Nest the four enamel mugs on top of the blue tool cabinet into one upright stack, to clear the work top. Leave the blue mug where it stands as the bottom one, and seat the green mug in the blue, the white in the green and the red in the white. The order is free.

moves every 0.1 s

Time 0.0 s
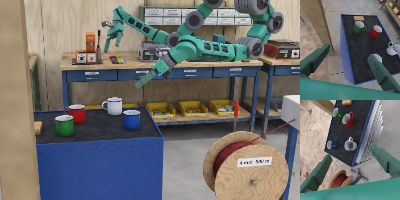C517 R447588774483574435436542565104e542577794 L491599621424564511518503598104e617567667

hold
B500505500
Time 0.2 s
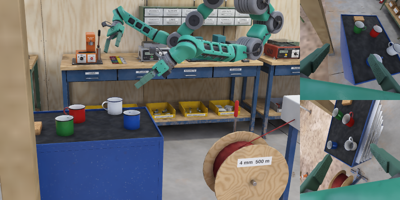C517 R447588774483574435436542565104e542577794 L491599621424564511517503598104e617567667

B500518500
B500534500
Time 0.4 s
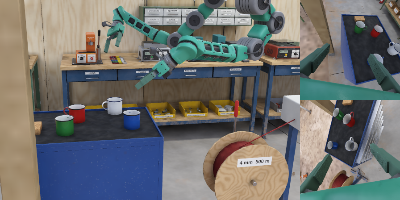C517 R447588770483574435436542565104e543577791 L492600617424564511517503598104e618567664

B500543500
B500543499
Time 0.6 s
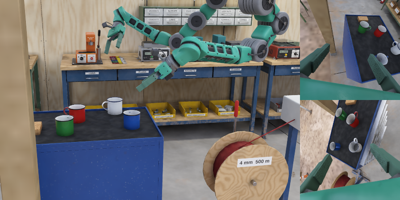C517 R449588760483574435436542565104e544577782 L494599607424564511517503598104e619567656

B500530499
B500512500
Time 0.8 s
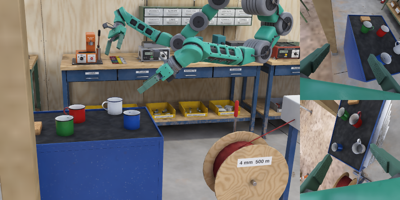C517 R450589755483574435436542565104e546577775 L495599601424564511518504598104e620567648

B500500506
B500498516
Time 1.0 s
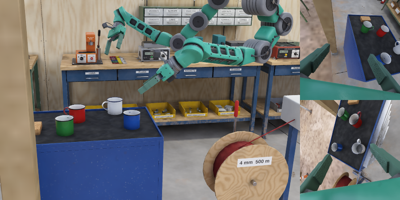C517 R450588754483574435435542564104e546577775 L496599601424564511517503599104e621567648

B500499528
B500500539
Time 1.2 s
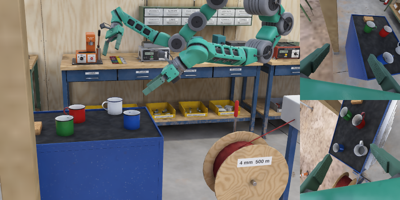C517 R448588746487574434433542561104e543577772 L501599596423564507512503599104e623567649

B500500549
B500500559
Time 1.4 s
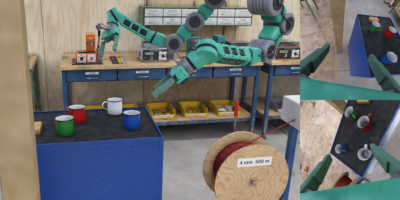C517 R445588734492574434428542556104e538577768 L509599588423564501504503600104e627567650

B500500566
B500500572
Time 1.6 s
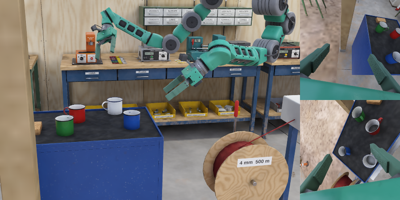C517 R443588718498574433423542548104e533577761 L521599579423564494494503600104e632567652

B500500578
B500500580
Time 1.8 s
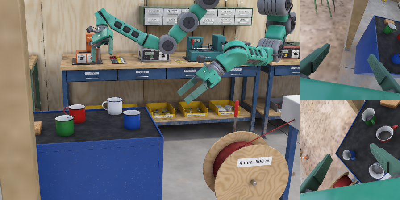C517 R442588698506574433418542539104e527577752 L536599570425564485483503598104e638567655

B500500581
B500500580
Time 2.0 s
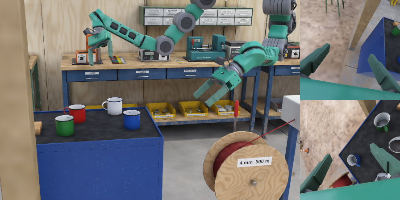C517 R444588679514574435414542529104e522577742 L553599562427564476471503596104e643567659

B500500578
B500500575
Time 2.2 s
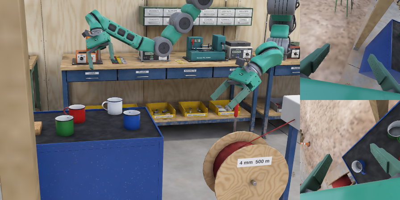C517 R448588660522574437411542519104e518577732 L570599557430564468460503592104e648567664

B500500568
B500500561
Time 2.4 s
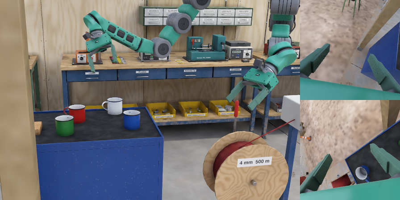C517 R453588645528574439410542510104e515577723 L584599554434564461452503588104e652567668

B500500553
B500500544
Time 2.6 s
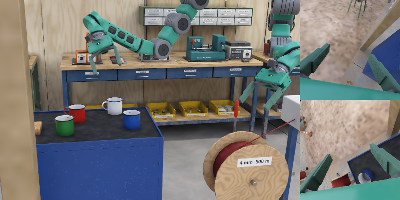C517 R458588634532574441409542503104e514577715 L596599553437564456445503584104e655567672

B500500533
B500500520
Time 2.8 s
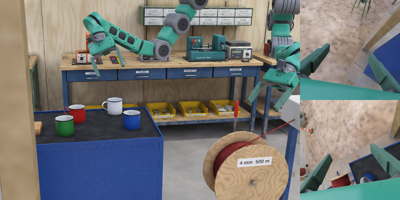C517 R461588627535574443409542499104e514577710 L602599552439564453442503581104e657567674

B500500509
hold
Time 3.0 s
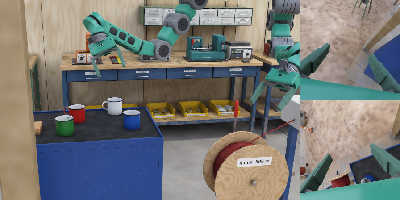C517 R462588626535574443409542498104e514577709 L604599552439564453441503581104e657567675

hold
hold
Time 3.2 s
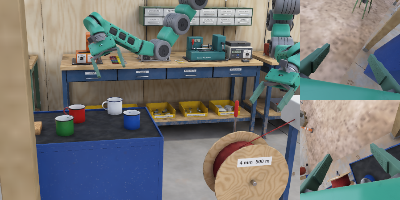C517 R462588626535574443409542498104e514577709 L603599552439564453441503581104e657567675

hold
R492501501499507501500
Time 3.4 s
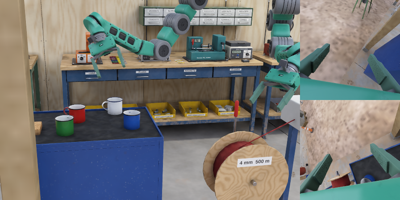C517 R462588626535574443409542498104e514577709 L603599552439564453441503581104e657567675

R483501501498515503500
R479502502498519504500
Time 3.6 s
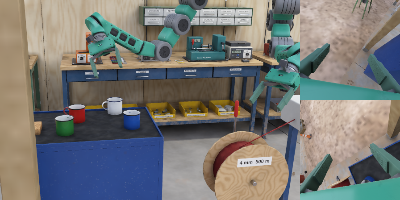C517 R459589626528574439409540507104e515579710 L603599552439564453441503581104e657567675

R480501501499519504500
R482502502499519504500
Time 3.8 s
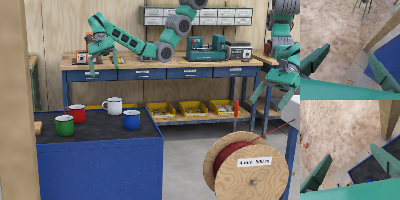C517 R454589627515574435410537522104e517581712 L603599552439564453441503581104e657567675

R482502502499519504500
R483502502499519504500
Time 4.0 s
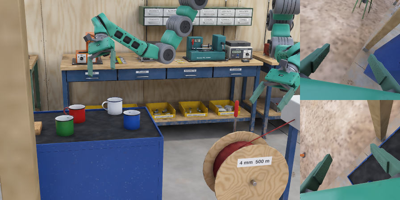C517 R450589627504574433413535534104e520583714 L604599552439564453441503581104e657567675

R483500502499519505500
R484501503499519505500
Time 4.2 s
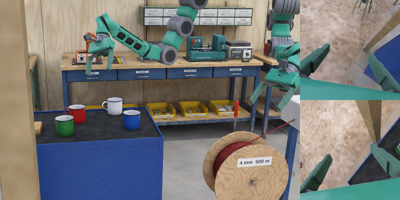C517 R446589628492574433417532546104e523584715 L603599552439564453441503581104e657567675

R485501503500519504500
R484501504500519504500
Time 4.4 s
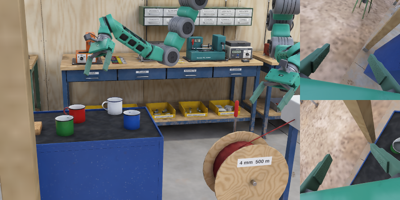C517 R443590628481573435423530556104e525586716 L604599552439564453441503581104e657567675

R484500504500519504500
R485502505501518504500
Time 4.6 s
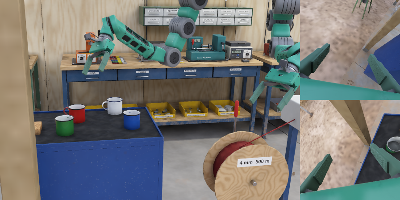C517 R440590629470573438431528566104e528587716 L604599552439564453441503581104e657567675

R485500504501519505500
R486501505502519504500
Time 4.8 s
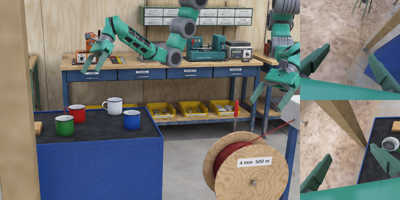C517 R437590630460572444439525575104e529588716 L603599552439564453441503581104e657567675

R487501505502519504500
R486500505502519504500
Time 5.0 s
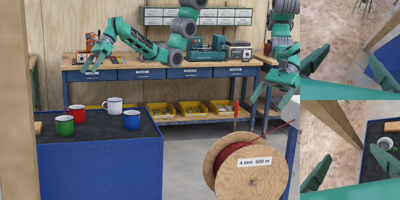C517 R434590631451572451449522583104e531588715 L603599552439564453441503581104e657567675

R486501506502519504500
R487501507502518504500
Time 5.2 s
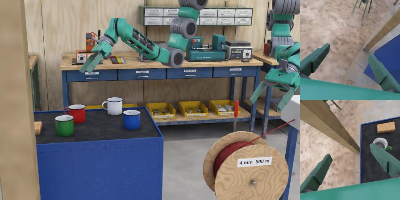C517 R432590632445571457458521588104e531588714 L604599552439564453441503581104e657567675

R487501507502518504500
R487501507503519503500
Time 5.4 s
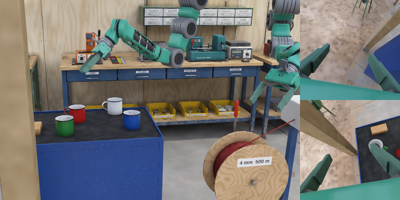C517 R428591634436570468472518594104e532588713 L604599552439564453441503581104e657567675

R488500507503519503500
R488501507503519503500
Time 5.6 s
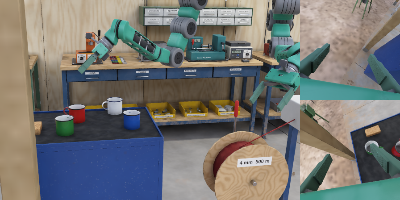C517 R426590636431569479485515598104e531586710 L603599552439564453441503581104e657567675

R488502508504519503500
R488501508504519502500
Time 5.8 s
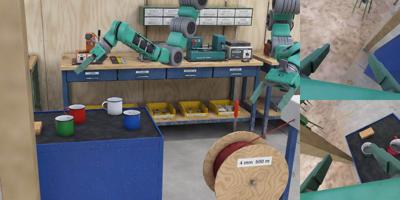C517 R423591637428568490498512599104e530585707 L604599552439564453441503581104e657567675

R489500508504518502500
R489500508504519502500
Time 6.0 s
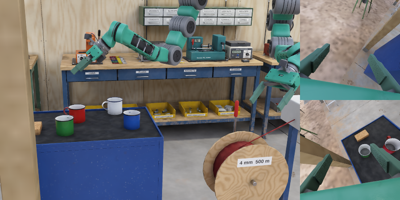C517 R421591639426568502511510599104e528583704 L603599552439564453441503581104e657567675

R489501508504519502500
R489500507504519501500
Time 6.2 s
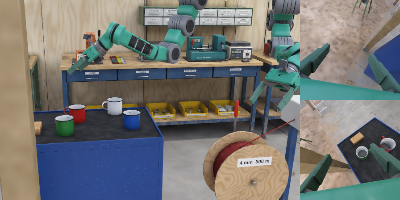C517 R419591641427566514525507597104e526580700 L604599552439564453441503581104e657567675

R489501509504519501500
R488500509504518501500
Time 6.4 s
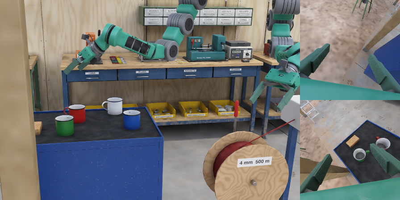C517 R416591643429565525538505593104e522575696 L603599552439564453441503581104e657567675

R488501509504518501500
R487501508504519500500
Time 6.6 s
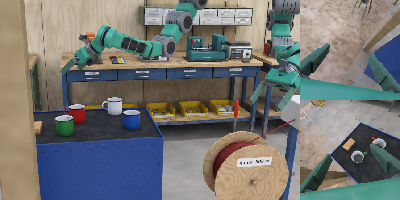C517 R414592644432564537549502587104e519570692 L604599552439564453441503581104e657567675

R487500508504518500500
R492500506502511500500
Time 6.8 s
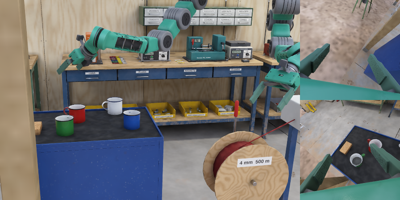C517 R412592646437563545558500582104e514563688 L603599552439564453441503581104e657567675

hold
hold
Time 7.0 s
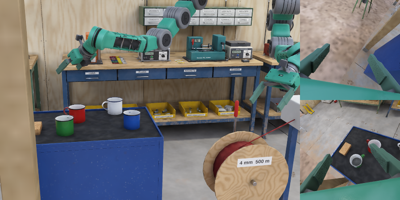C517 R411592646438563547561500580104e513561687 L604599552439564453441503581104e657567675

hold
R499499499500500500500
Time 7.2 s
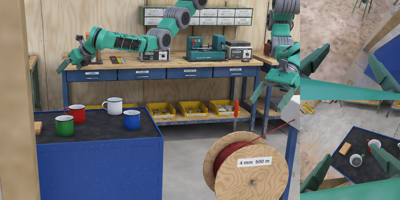C517 R411592646438563547560500580104e513561687 L603599552439564453441503581104e657567675

hold
R500501500 L500501500
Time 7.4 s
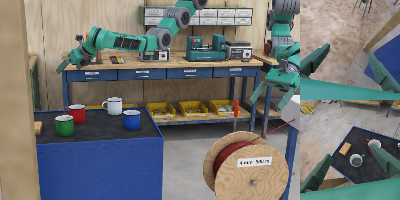C517 R411592646438563547561500580104e513561686 L603599552439564453441503581104e657567675

R500506500e500505500 L500505500e500505500
R500512500e500511500 L500511500e500511500
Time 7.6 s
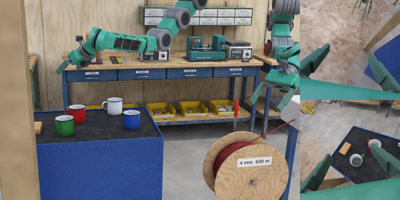C517 R411593646438563547561500580104e513561687 L603601552439564453441503581104e657567675

R500517500e500517500 L500517500e500518500
R500521500e500520500 L500521500e500520500
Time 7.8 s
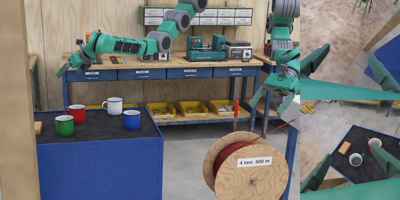C517 R411597646438563547561500580104e513564687 L603605552439564453441503581104e657571675

R500526500e500522500 L500526500e500522500
R500525500e500522500 L500525500e500522500
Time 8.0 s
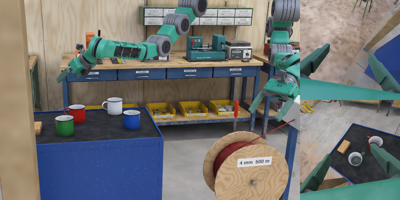C517 R411603646438563547561500580104e513569687 L603610552439564453441503581104e657575675

R500524500e500522500 L500524500e500522500
R500520500e500521500 L500520500e500521500
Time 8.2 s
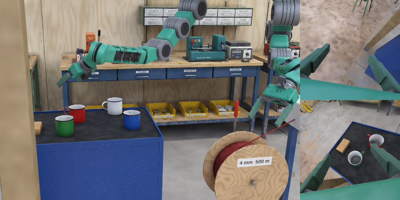C517 R411608646438563547561500580104e513574687 L603615552439564453441503581104e657580675

R500520500e500520500 L500520500e500520500
R500519500e500520500 L500519500e500520500
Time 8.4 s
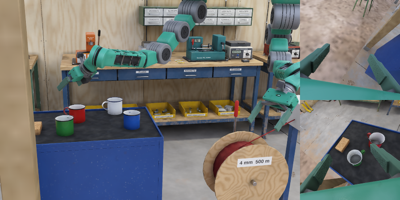C517 R411612646438563547561500580104e513578687 L603619552439564453441503581104e657584675

R500520500e500520500 L500520500e500520500
R500519500e500520500 L500519500e500520500
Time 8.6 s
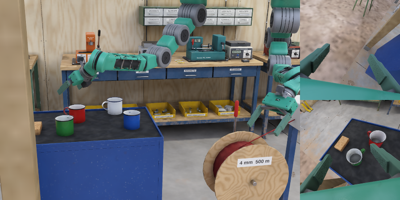C517 R411616646438563547561500580104e513582687 L604623552439564453441503581104e657589675

R500520500e500520500 L500520500e500520500
R500520500e500520500 L500520500e500520500
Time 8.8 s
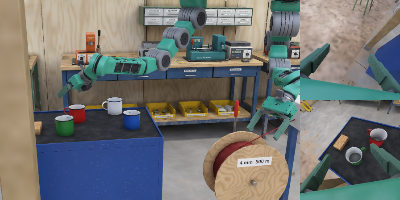C517 R411620646438563547561500580104e513586687 L603628552439564453441503581104e657593675

R500520500e500520500 L500520500e500520500
R500520500e500520500 L500520500e500520500
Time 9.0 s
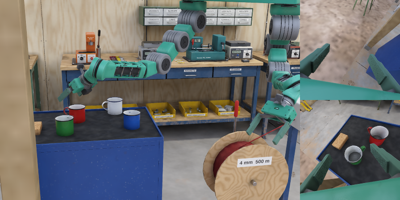C517 R411623646438563547561500580104e513590687 L603631552439564453441503581104e657597675

R500519500e500520500 L500520500e500520500
R500519500e500520500 L500519500e500520500
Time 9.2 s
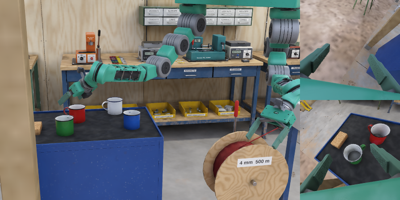C517 R411627646438563547561500580104e513594687 L603635552439564453441503581104e657601675

R500521500e500521500 L500520500e500521500
R500521500e500521500 L500521500e500521500
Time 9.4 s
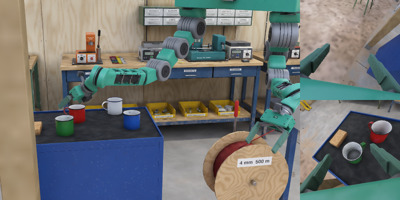C517 R411633646438563547561500580104e513599687 L603640552439564453441503581104e657605675

R500519500e500520500 L500519500e500520500
R500520500e500520499 L500520500e500520500
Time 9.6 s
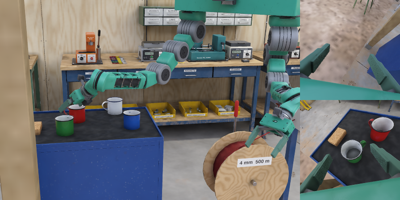C517 R411637646438563547561500580104e513603687 L603644552439564453441503581104e657609675

R500519500e500520500 L500519500e500519500
R500515500e500520499 L500516500e500519500
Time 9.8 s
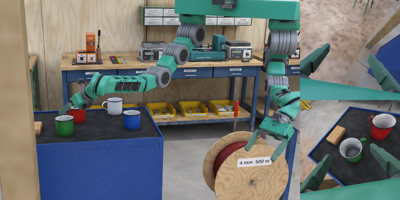C517 R411641646438563547561500580104e513607687 L603648552439564453441503581104e657613675

R500509500e499515499 L500509500e500514500
hold
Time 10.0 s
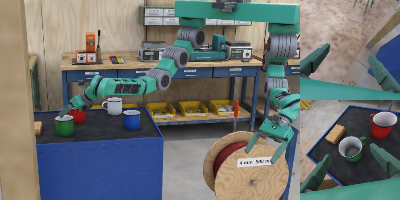C517 R411642646438563547561500580104e513611687 L604649552439564453441503581104e657617675

hold
hold
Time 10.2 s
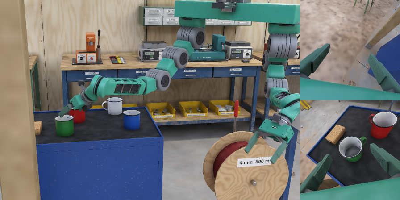C517 R411642646438563547561500580104e513611687 L603649552439564453441503581104e657617675

hold
hold
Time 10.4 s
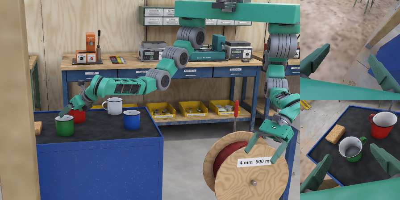C517 R411642646438563547561500580104e513611687 L603649552439564453441503581104e657617675

R497511502
R494522504
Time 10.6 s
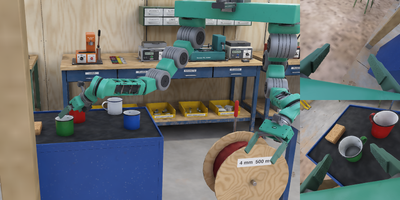C517 R410645647438563547561500580104e513611687 L603649552439564453441503581104e657617675

R490531507
R487531508
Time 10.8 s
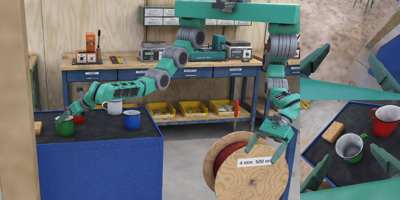C517 R408651648438563547561500579104e512611687 L604649552439564453441503581104e657617675

R485529511500500500500
R484525512
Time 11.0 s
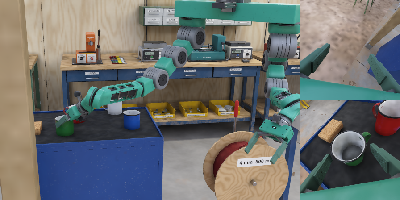C517 R405657651438563547561500579104e511609688 L604649552439564453441503581104e657617675

R486519511
R489513508500500500460
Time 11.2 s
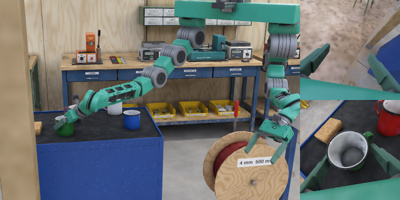C517 R402660653439563548561500579104e509608688 L603649552439564453441503581104e657617675

R492507505
R495504503
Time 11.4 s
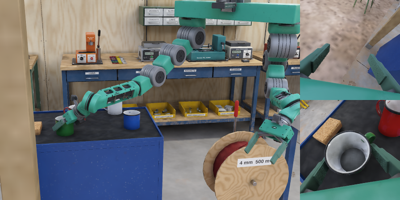C517 R401662654439563548561500579104e507606688 L603649552439564453441503581104e657617675

R498502501
hold
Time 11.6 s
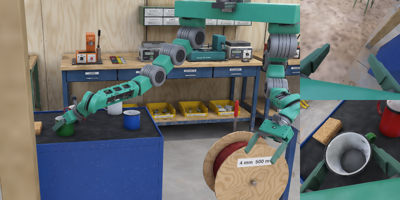C517 R400662654439563547561500579100e507606688 L603649552439564453441503581104e657617675

hold
R500500500
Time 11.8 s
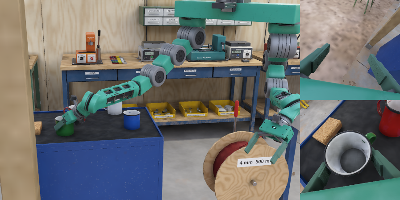C517 R400662654439563547561500579081e507606688 L603649552439564453441503581104e657617675

hold
hold
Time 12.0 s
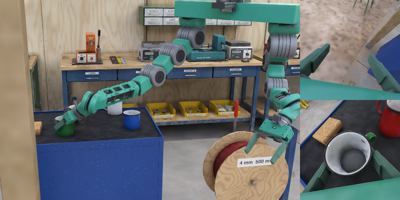C517 R400662654439563547561500579081e507606688 L603649552439564453441503581104e657617675

R503485501
R509470503500499500500
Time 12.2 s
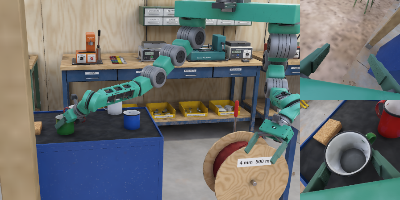C517 R401658654439563547561500579081e508607689 L604649552439564453441503581104e657617675

R518461505500497500500
R529464508501494500500
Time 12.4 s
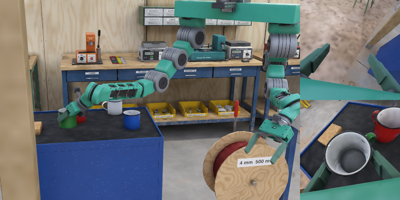C517 R406650655437563545558500581081e512614692 L603649552439564453441503581104e657617675

R538466511501492500500
R543470513500490500500
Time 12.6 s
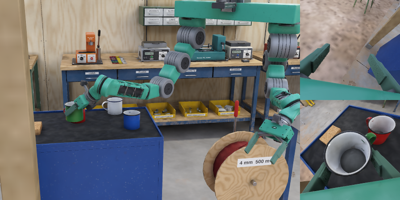C517 R414644658434563541553500585081e518623696 L604649552439564453441503581104e657617675

R545473514500489500500
R548474514501488501500
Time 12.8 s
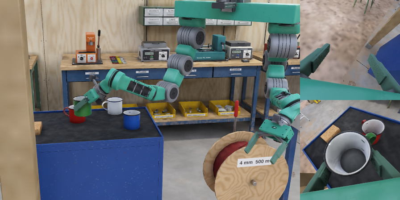C517 R424638660431563535545500589081e525630702 L603650552439564453441503581104e657617675

R548478514501488500500
R549481514501488500500
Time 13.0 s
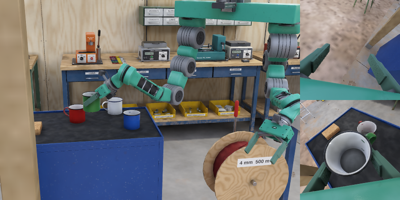C517 R434634663428563529537500593081e532636707 L604649552439564453441503581104e657617675

R550485514500488500500
R552490514500487500500
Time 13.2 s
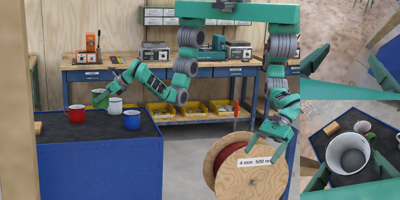C517 R444631666425563522528500596081e539640714 L603649552439564453441503581104e657617675

R553496515501488500500
R553499515501488500500
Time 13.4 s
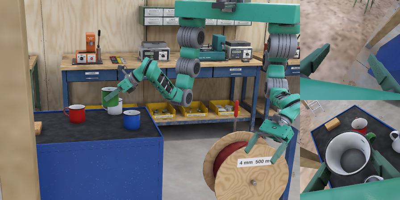C517 R455630669424563515520500598081e547643721 L604650552439564453441503581104e657617675

R553502514500489500500
R552505514500491499500
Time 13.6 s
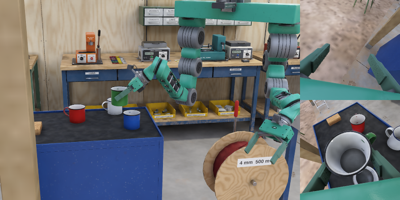C517 R467630672423563509512500599081e554645730 L604649552439564453441503581104e657617675

R544510513500493499500
R532513510500496500500e519496537
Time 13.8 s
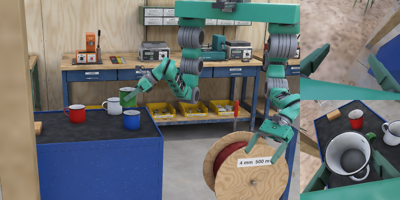C517 R475632675423563505507500600081e559645739 L604650552439564453441503581104e657617675

R518511505500498500500
R507506501
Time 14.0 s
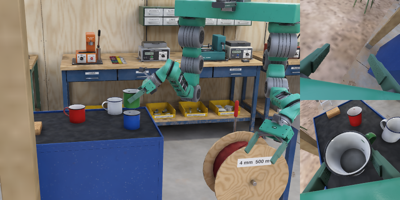C517 R478634676423563505506500600081e562644745 L604650552439564453441503581104e657616675

hold
hold
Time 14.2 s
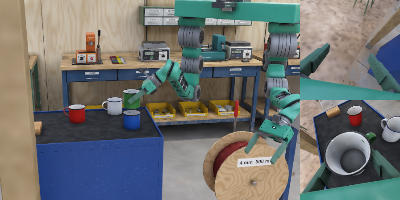C517 R478635676423563505506500600081e562644745 L603650552439564453441503581104e657616675

R500511500
R499521500
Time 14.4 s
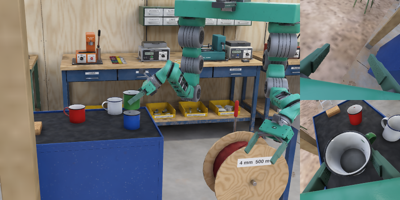C517 R478637675423563505506500600081e562644746 L603649552439564453441503581104e657616675

R500523501501500501500
R500516500
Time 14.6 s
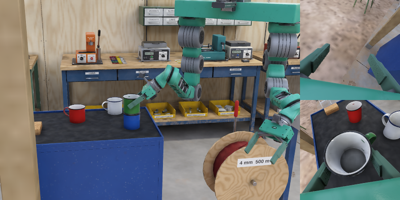C517 R478642676422563505506499600081e564644749 L604650552439564453441503581104e657616675

R500508499
hold
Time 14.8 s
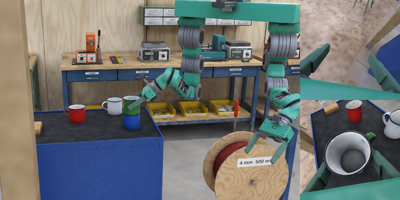C517 R478643676422562505506500600081e564643750 L604649552439564453441503581104e657616675

hold
R500502500500500499523
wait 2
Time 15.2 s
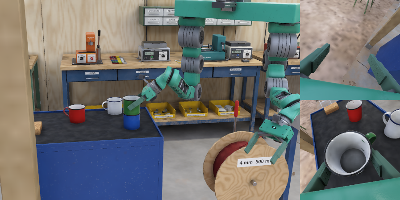C517 R478643675422563505506500600081e564643750 L603650552439564453441503581104e657616675

hold
hold
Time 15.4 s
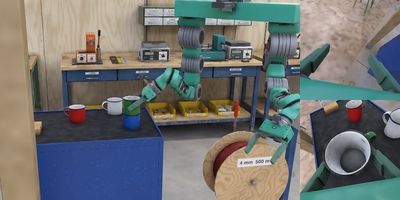C517 R478643675422563505506499600090e564644750 L604650552439564453441503581104e657616675

hold
hold
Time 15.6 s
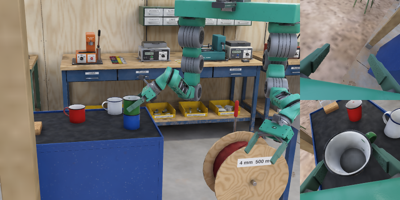C517 R478643675423563505506499600104e564644750 L603650552439564453441503581104e657616675

hold
hold
hold
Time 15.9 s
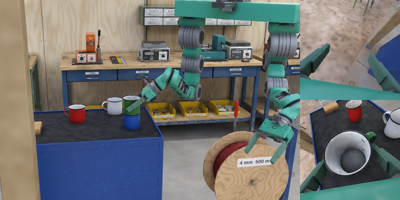C517 R478643675423563505506499600104e564644750 L603649552439564453441503581104e657616675

R512487500
R525474499
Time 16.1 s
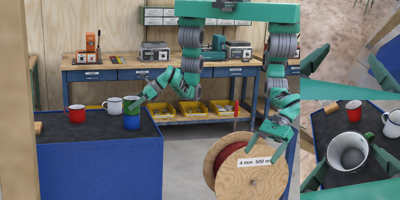C517 R480642676423563505506499600104e564644750 L603650552439564453441503581104e657616675

R534465497
R536462499500499500500
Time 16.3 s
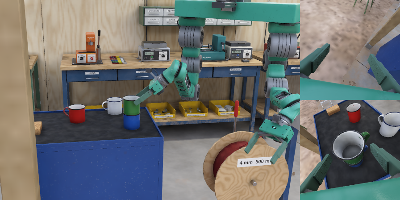C517 R488633675422563505506500600104e562644748 L604650552439564453441503581104e657616675

R529461509500499499500
R518464522500499498500
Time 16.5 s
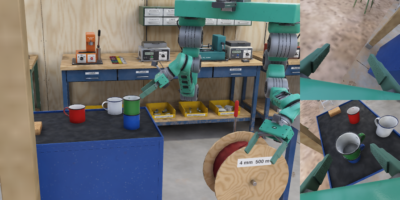C517 R494625677423563504505500600104e560643747 L604649552439564453441503581104e657616675

R499475535500499498500
R482488543500499498500
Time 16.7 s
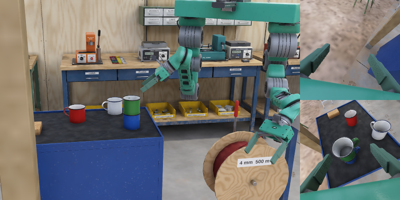C517 R493620685424565503504500600104e561642749 L603649552439564453441503581104e657616675

R472498547500499498500
R471503545500498499500
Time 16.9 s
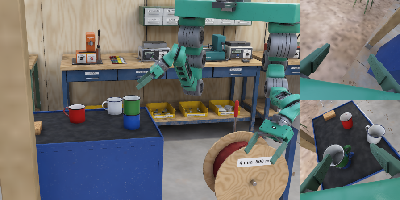C517 R487620695425566502503500600104e567638757 L603650552439564453441503581104e657616675

R471510544500498499500
R471518544500498499500
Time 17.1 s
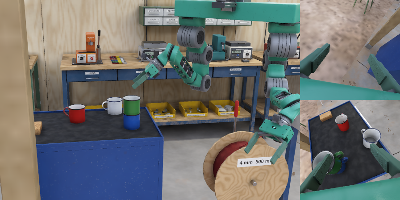C517 R481623704426567501502500600104e578633762 L603650552439564453441503581104e657616675

R473525541500498499500e555478494
R473529539500498499500e547486480
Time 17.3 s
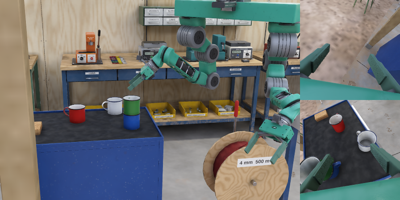C517 R477627710427568500500500600104e589629761 L604649552439564453441503581104e657616675

R474531537
R474533537500499499500
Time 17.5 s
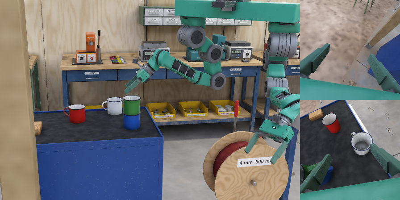C517 R470635720427569499499500600104e596627755 L604650552439564453441503581104e657616675

R477530535500499499500
R480526530
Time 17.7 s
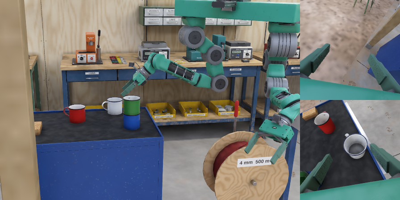C517 R467639725428569499498500600104e599628746 L604650552439564453441503581104e657616675

R488516518
hold
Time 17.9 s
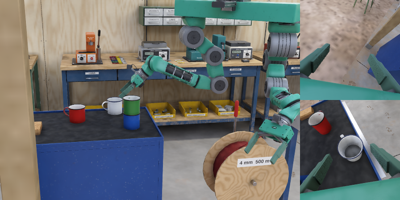C517 R464643729428569498498500600104e599629742 L603649552439564453441503581104e657616675

hold
hold
R496510500
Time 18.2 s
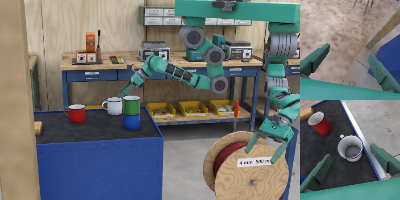C517 R464643729428569499498500600104e599629742 L603650552439564453441503581104e657616675

R492521500
R488529500
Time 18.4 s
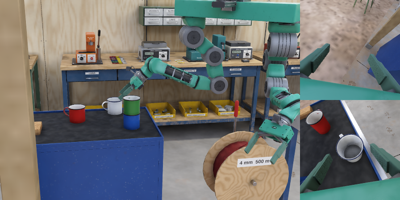C517 R462647729428569499498500600104e598629742 L603650552439564453441503581104e657616675

R485530500501499500500
R483529500
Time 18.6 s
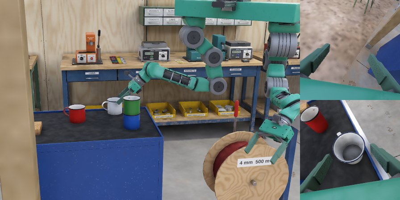C517 R459654729428569499498500600104e596631741 L604649552439564453441503581104e657616675

R482524499500500500500
R484519499
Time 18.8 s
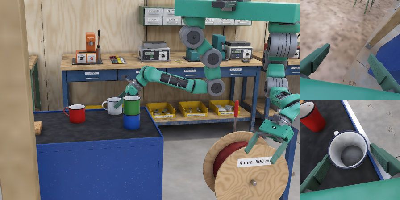C517 R455659729428569499498500600104e593633741 L603649552439564453441503581104e657616675

R487513500500500500460
R492508500
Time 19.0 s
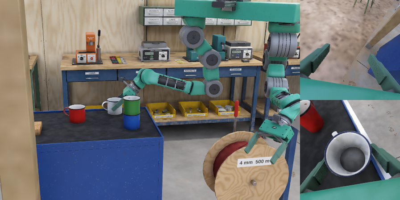C517 R453662729428570499498500600104e591634740 L603649552439564453441503581104e657616675

R495505500
hold
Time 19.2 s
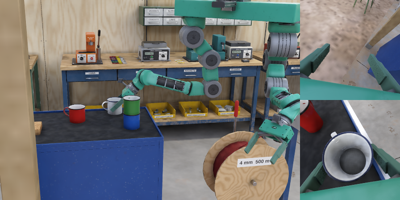C517 R451663729428569499498500600096e590635740 L603649552439564453441503581104e657616675

hold
hold
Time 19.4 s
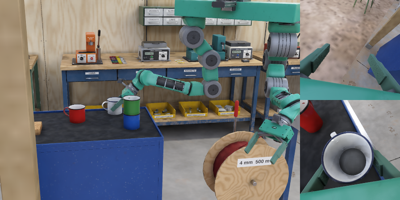C517 R451663729428569499498500600080e590635740 L603650552439564453441503581104e657616675

hold
hold
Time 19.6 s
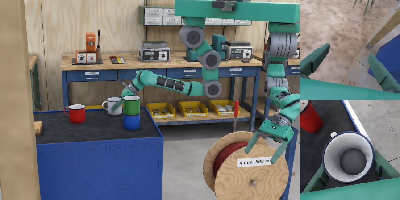C517 R451663729428569499498500600080e590635740 L603650552439564453441503581104e657616675

hold
R500484499
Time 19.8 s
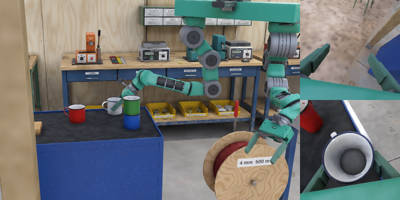C517 R451663729428569499498500600079e590635740 L603649552439564453441503581104e657616675

R500467497
R499452492500498500500
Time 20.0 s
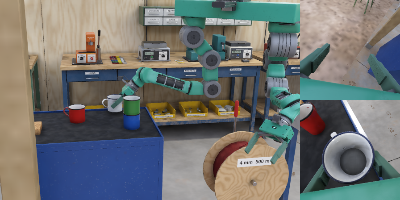C517 R451657729428569499498500600079e588635740 L604649552439564453441503581104e657616675

R499449486500497500500
R499447478500496500500
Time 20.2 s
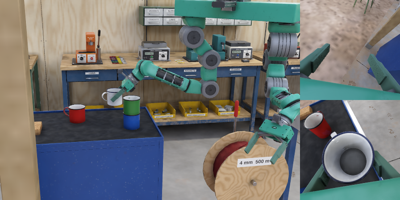C517 R451647726428569497495499600079e585635740 L604650552439564453441503581104e657616675

R499451472500495500500
R499454465500494500500
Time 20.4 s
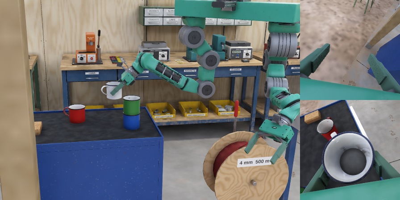C517 R451636721428570495492499600079e579636741 L604650552439564453441503581104e657616675

R499458460500494500500
R500461458500494500500
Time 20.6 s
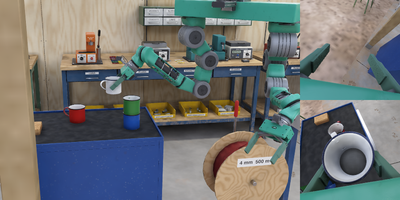C517 R451628713429570492488499599079e571636741 L604650552439564453441503581104e657616675

R503462457499493500500
R511466456499493500500
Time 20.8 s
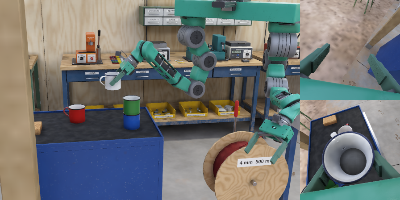C517 R451620704429570489484499599079e564635739 L603649552439564453441503581104e657616675

R519472456500494500500
R529481457500494500500
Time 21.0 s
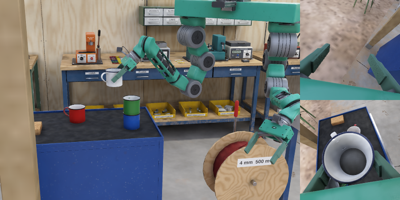C517 R454615697429569486480499598079e560634738 L603649552439564453441503581104e657616675

R536489459499494500500
R542498462499494500500
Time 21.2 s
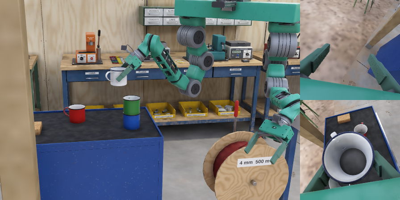C517 R462611686430569483475499597079e560634738 L603649552439564453441503581104e657616675

R542505466500495499500
R533513474500497499500
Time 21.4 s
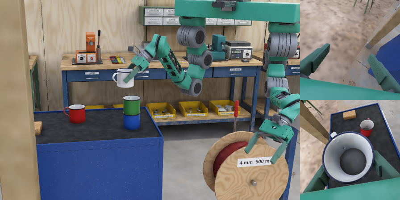C517 R471612679431569480472499596079e562633741 L604650552439564453441503581104e657616675

R521519482500498500500
R510515491
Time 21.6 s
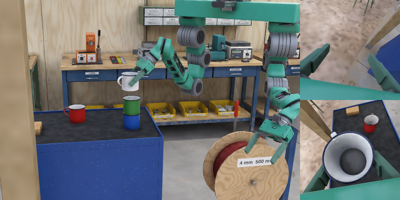C517 R476615674431569479471499596079e563634743 L603649552439564453441503581104e657616675

R504506498
hold
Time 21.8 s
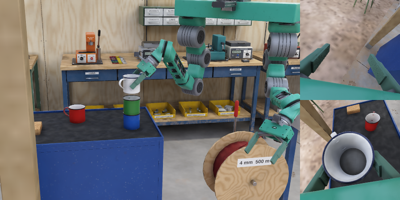C517 R477617674431569479470499595079e564634745 L604650552439564453441503581104e657616675

hold
R500512500
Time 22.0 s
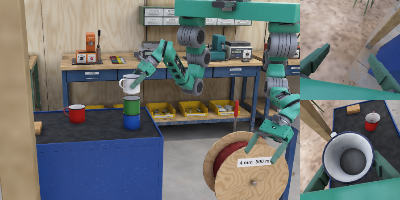C517 R477617674431569479470499595079e564634745 L603649552439564453441503581104e657616675

R500522500
R500523501
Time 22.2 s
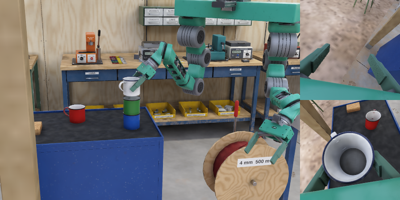C517 R477621674431569479470499595079e566634747 L603649552439564453441503581104e657616675

R500516501
R500508500
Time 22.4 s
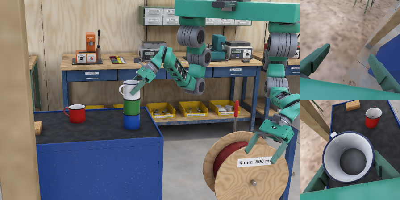C517 R477625674431569479470499595079e568634750 L604650552439564453441503581104e657616675

hold
R500501500500500499500
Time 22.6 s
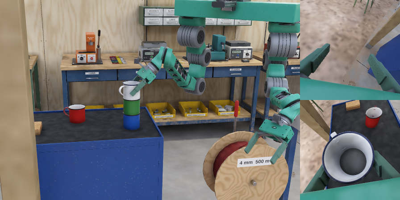C517 R477625674431569479470499595079e568634750 L603649552439564453441503581104e657616675

hold
hold
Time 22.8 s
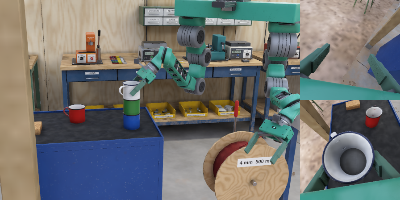C517 R477625674431570479470500595079e568634750 L603650552439564453441503581104e657616675

R500501500500499500524
hold
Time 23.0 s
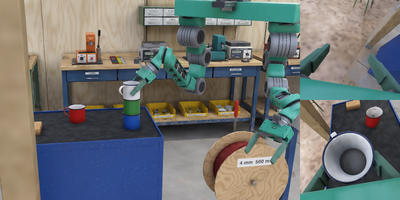C517 R477625674431569478470500595079e568634750 L603650552439564453441503581104e657616675

hold
hold
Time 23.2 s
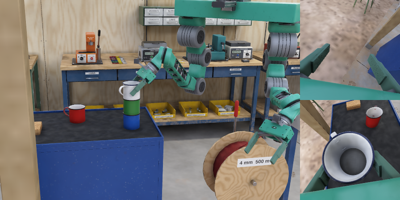C517 R477625674431569478469500595079e568634750 L603650552439564453441503581104e657616675

hold
R500501500
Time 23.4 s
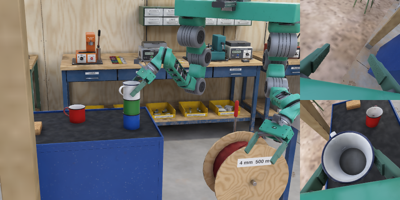C517 R477626674432570478469500595093e568634750 L604650552439564453441503581104e657616675

hold
hold
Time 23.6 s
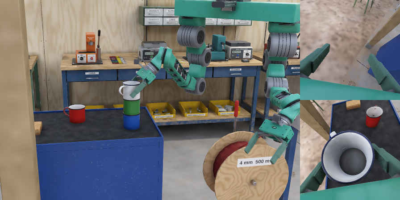C517 R477626674432570478469500595103e568634750 L603649552439564453441503581104e657616675

hold
hold
R511485503e497501499
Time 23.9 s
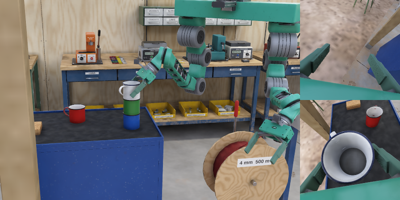C517 R477626674432570478469500595103e568634750 L603649552439564453441503581104e657616675

R522471507
R530461510
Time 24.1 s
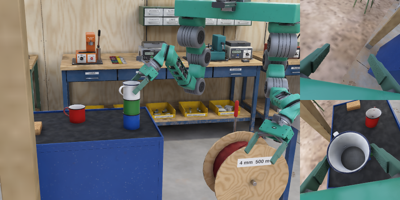C517 R481620675431569478469500595103e567634750 L603650552439564453441503581104e657616675

R530457512
R517454514
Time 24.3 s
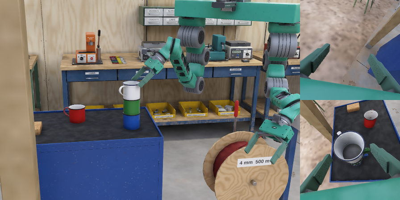C517 R488611678431569478469500595103e566633750 L604649552439564453441503581104e657616675

R497457516500500500500
R473468516
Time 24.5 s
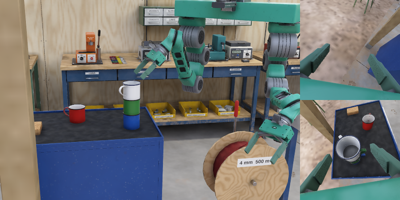C517 R488602681431569478469500595103e564631746 L604650552439564453441503581104e657616675

R455482515500500501500
R445489514
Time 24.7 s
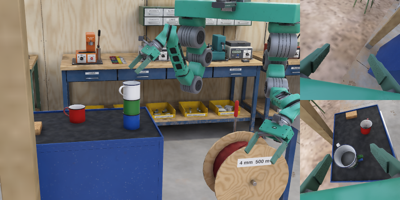C517 R479598684431569478469500595103e561630740 L604650552439564453441503581104e657616675

R444494512
R445503512499500502500
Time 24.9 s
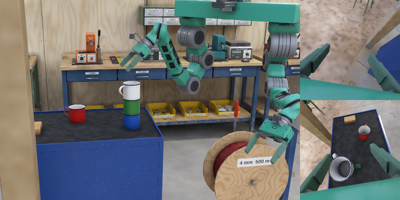C517 R468597687431569478469500595103e556629735 L604649552439564453441503581104e657616675

R447514511
R452527511
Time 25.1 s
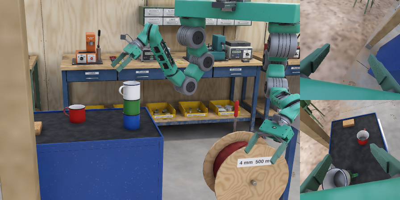C517 R459598688431568477469500595103e552630733 L603649552439564453441503581104e657616675

R457535509500500502500
R462542508
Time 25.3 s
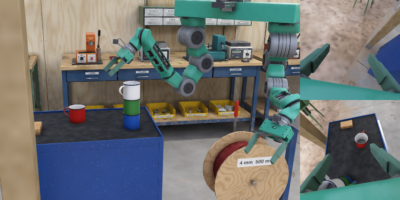C517 R448606691430568477469500595103e551632733 L603649552439564453441503581104e657616675

R463545508500500502500
R464546507
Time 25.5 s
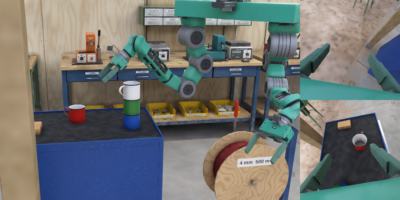C517 R442613692430567477469500595103e551634734 L604650552439564453441503581104e657616675

R464546507
R464545507499500502500
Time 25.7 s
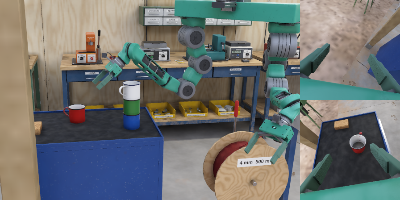C517 R433624694430567477469500595103e551635734 L604649552439564453441503581104e657616675

R464545508
R467543507
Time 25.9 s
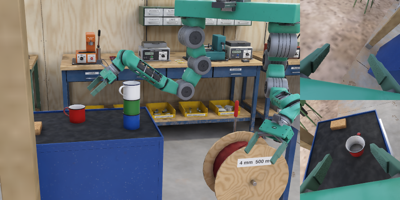C517 R425633696429566476469501595103e550637734 L603649552439564453441503581104e657616675

R472537505
R483522503
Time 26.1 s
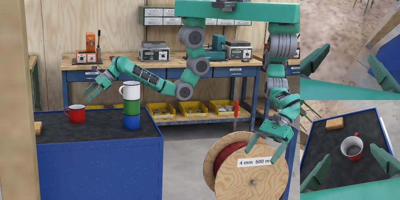C517 R419641697429566476469501595103e548637734 L603649552439564453441503581104e657616675

R494510501
hold
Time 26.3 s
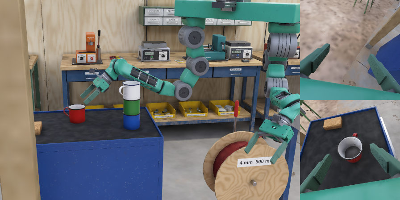C517 R417643698428566476469501595103e548638734 L603649552439564453441503581104e657616675

hold
hold
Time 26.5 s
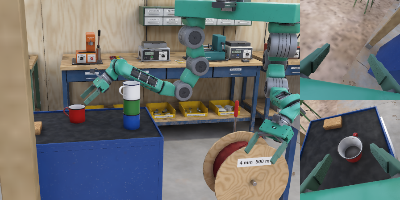C517 R418643698428566476469500595103e548638734 L603650552439564453441503581104e657616675

hold
R497510499500499500500
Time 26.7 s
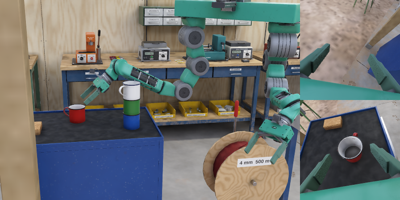C517 R418643698428566476469500595103e548638734 L603650552439564453441503581104e657616675

R493521497
R489529496
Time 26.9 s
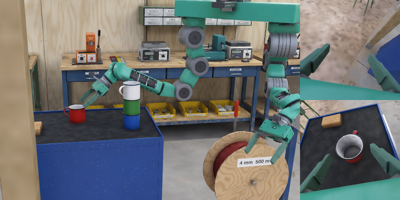C517 R416649697429566476468500595103e548638734 L604650552439564453441503581104e657616675

R486529494500499501500
R483528494
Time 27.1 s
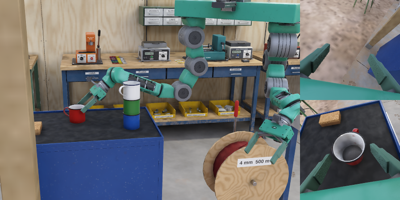C517 R413655696429566475467500594103e547638734 L603649552439564453441503581104e657616675

R483524494
R484517494
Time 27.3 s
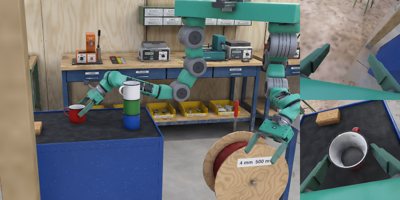C517 R409660695429565475467500594103e544639733 L603649552439564453441503581104e657616675

R487513495500500500461
R491508497
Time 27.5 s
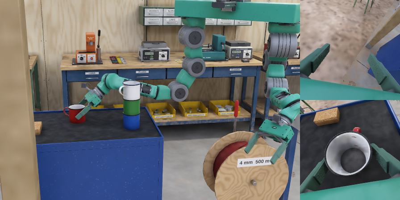C517 R407662694429565475467500594103e542638733 L603649552439564453441503581104e657616675

R495505499
hold
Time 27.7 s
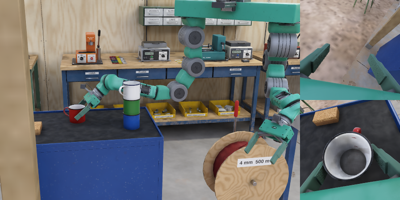C517 R406663693429565475467500594099e541638732 L603649552439564453441503581104e657616675

R500500500
hold
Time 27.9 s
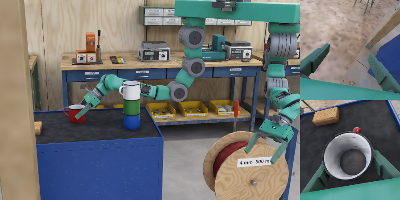C517 R406663693429565475467500594080e541638732 L603650552439564453441503581104e657616675

hold
hold
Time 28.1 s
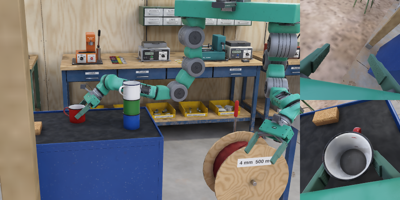C517 R406663693429565475467500594080e541638732 L603650552439564453441503581104e657616675

hold
R502485499
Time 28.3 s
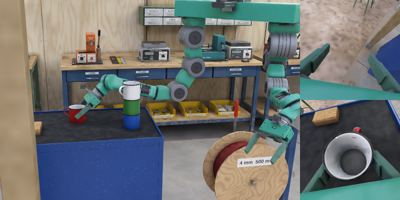C517 R406663693429566475467500594080e541638732 L603650552439564453441503581104e657616675

R504469498
R509454497
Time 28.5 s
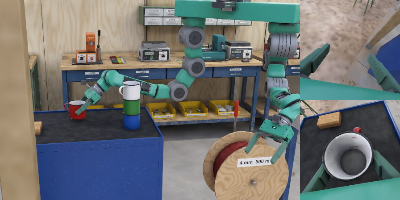C517 R407655693429565475467500594080e541638732 L604649552439564453441503581104e657616675

R515451495500499500500
R521451494
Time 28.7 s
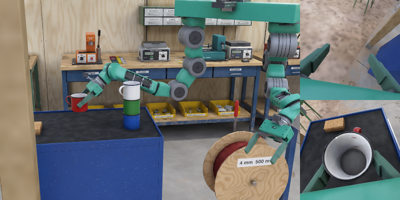C517 R409647692428565475467500594080e541637732 L603649552439564453441503581104e657616675

R525452492500498500500
R527452492500498500500
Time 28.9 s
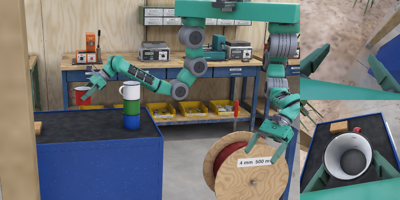C517 R416635690429565474465500594080e542636732 L604650552439564453441503581104e657616675

R528452492500498500500
R528454492500498500500e498495497
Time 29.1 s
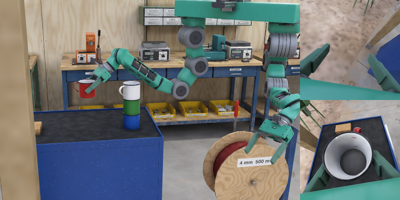C517 R422625689429565473464500593080e542635732 L604650552439564453441503581104e657616675

R528453491500497500500e494494496
R528454491500497499500e493493494
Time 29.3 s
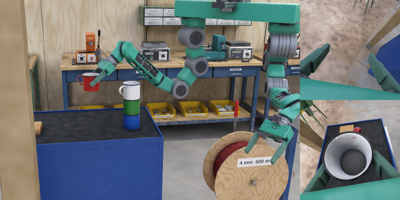C517 R426618687429565472463500593080e542634731 L604650552439564453441503581104e657617675

R529453491500497500500
R532456490
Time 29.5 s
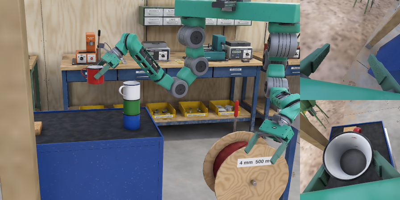C517 R432608686430565471461500592080e540632730 L603649552439564453441503581104e657616675

R535461490500498499500
R541467488500497499500
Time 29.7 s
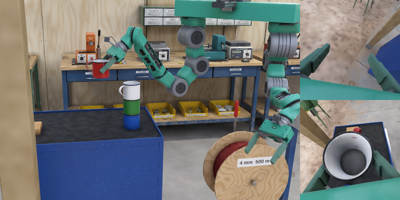C517 R439600684430565470460500592080e540630729 L604650552439564453441503581104e657616675

R546474486
R551485485500498500500
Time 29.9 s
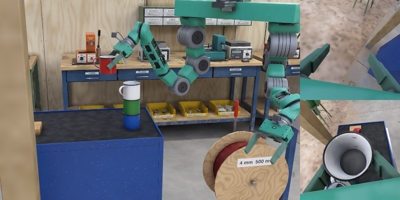C517 R448595681431565469459500591080e542629728 L603650552439564453441503581104e657616675

R552494485500498500500
R552501486500498499500
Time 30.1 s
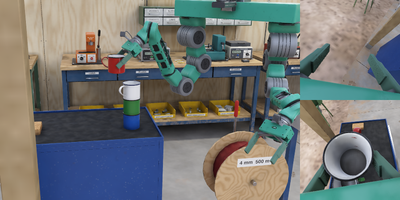C517 R462593677431565468457500590080e547629729 L604650552439564453441503581104e657616675

R550505486500498499500
R541510488
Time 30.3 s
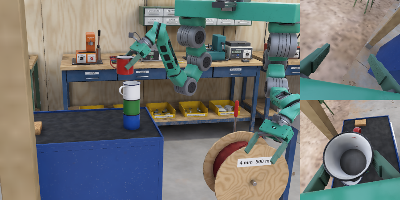C517 R472594675432565467456500590080e553630732 L604650552439564453441503581104e657616675

R530513491
R516510495500499500500
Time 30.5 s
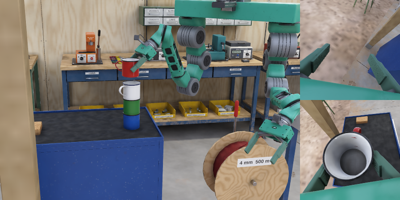C517 R477597673432565467456500590080e557631735 L604650552439564453441503581104e657616675

hold
hold
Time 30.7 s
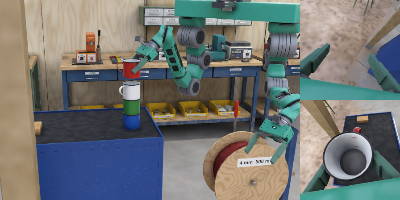C517 R477597673432565466455500590080e558632737 L604650552439564453441503581104e657616675

hold
R500500500
R500502500
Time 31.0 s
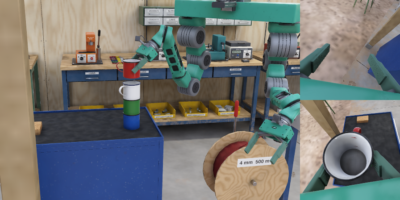C517 R477597673432565466455500590080e558632737 L604649552439564453441503581104e657616675

R500511501
R500520501
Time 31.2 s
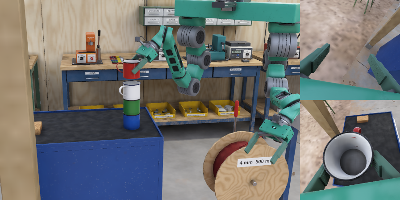C517 R477599673432565466455500590080e559632738 L603649552439564453441503581104e657616675

R500522502
R500516501
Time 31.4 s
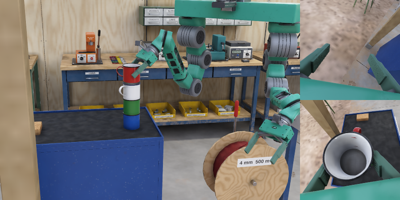C517 R477604673432565466455500590080e562634741 L604650552439564453441503581104e657616675

R499508500
hold
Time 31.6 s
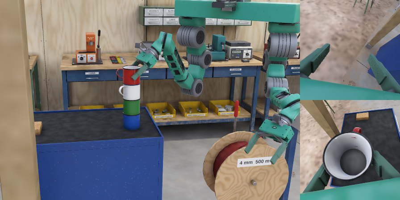C517 R477606673432565466456500590080e563634742 L603649552439564453441503581104e657616675

R500501500500500499500
hold
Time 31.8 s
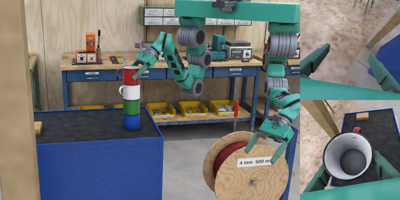C517 R477606673432565466456500590080e563634742 L603650552439564453441503581104e657616675

hold
R500501500500500500524
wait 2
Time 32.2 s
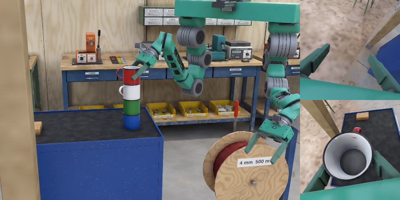C517 R477606673432565466456500590080e563634742 L603650552439564453441503581104e657616675

hold
hold
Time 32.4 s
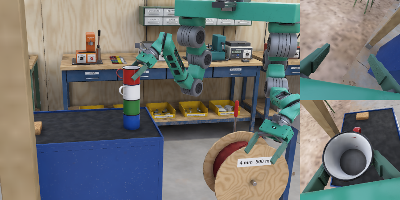C517 R477606673432565466456500590085e563634742 L603650552439564453441503581104e657616675

hold
hold
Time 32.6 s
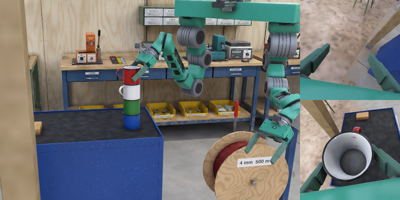C517 R477606673432565466456500590098e563634742 L603650552439564453441503581104e657616675

hold
Re498502499
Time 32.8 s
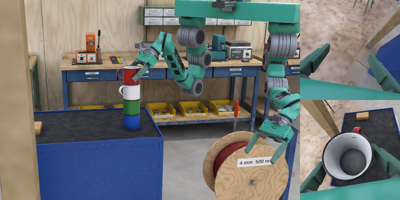C517 R477606673432565466456500590104e563634742 L603649552439564453441503581104e657616675

Re496504497
R500500499
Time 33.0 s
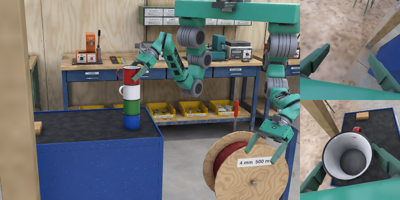C517 R477606673432565466456500590104e562635742 L603650552439564453441503581104e657617675

hold
R504496502
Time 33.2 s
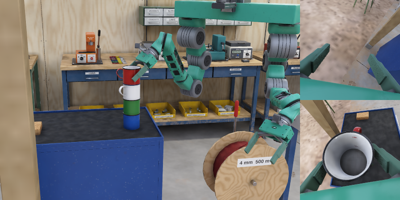C517 R477606673432565466455500590104e562635741 L603649552439564453441503581104e657617675

R512489507
R521480511
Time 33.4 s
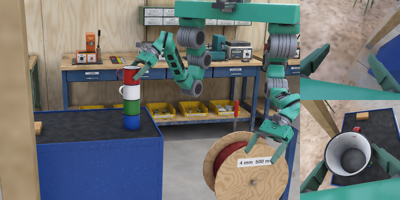C517 R478605674432565466456500590104e562635742 L603649552439564453441503581104e657617675

R526475513
R528472514e498492502
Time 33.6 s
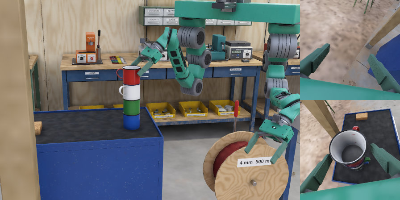C517 R483600676432565466456500590104e563633743 L603649552439564453441503581104e657617675

R529472515e497492500
R528474514
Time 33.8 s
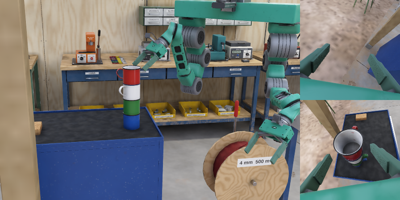C517 R491593680432565466456500590104e562632743 L603649552439564453441503581104e657616675

R525477512
R518483509
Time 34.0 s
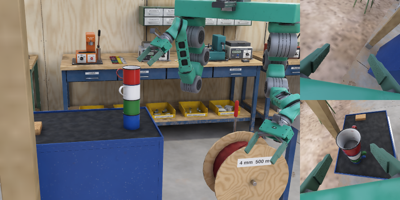C517 R496588683432565466456500590104e562629744 L603650552439564453441503581104e657616675

R509491505
hold
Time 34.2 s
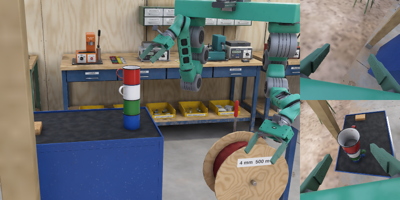C517 R498585684432565466456500590104e562628744 L603650552439564453441503581104e657616675

hold
hold
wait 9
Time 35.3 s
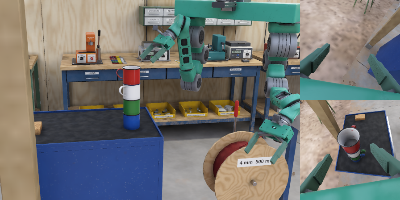C517 R498586684432565466456500590104e562628744 L603650552439564453441503581104e657616675

hold
hold
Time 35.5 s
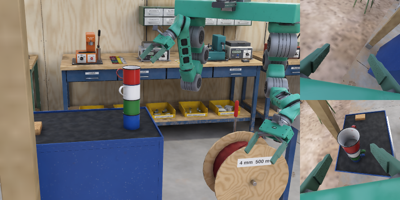C517 R498586684432565466456500590104e562628744 L603649552439564453441503581104e657616675

hold
hold
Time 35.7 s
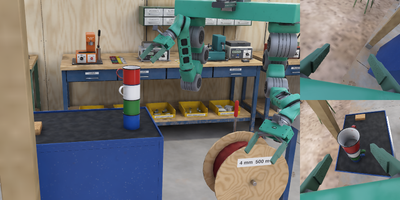C517 R498586684432565466456500590104e562628744 L603650552439564453441503581104e657616675

done
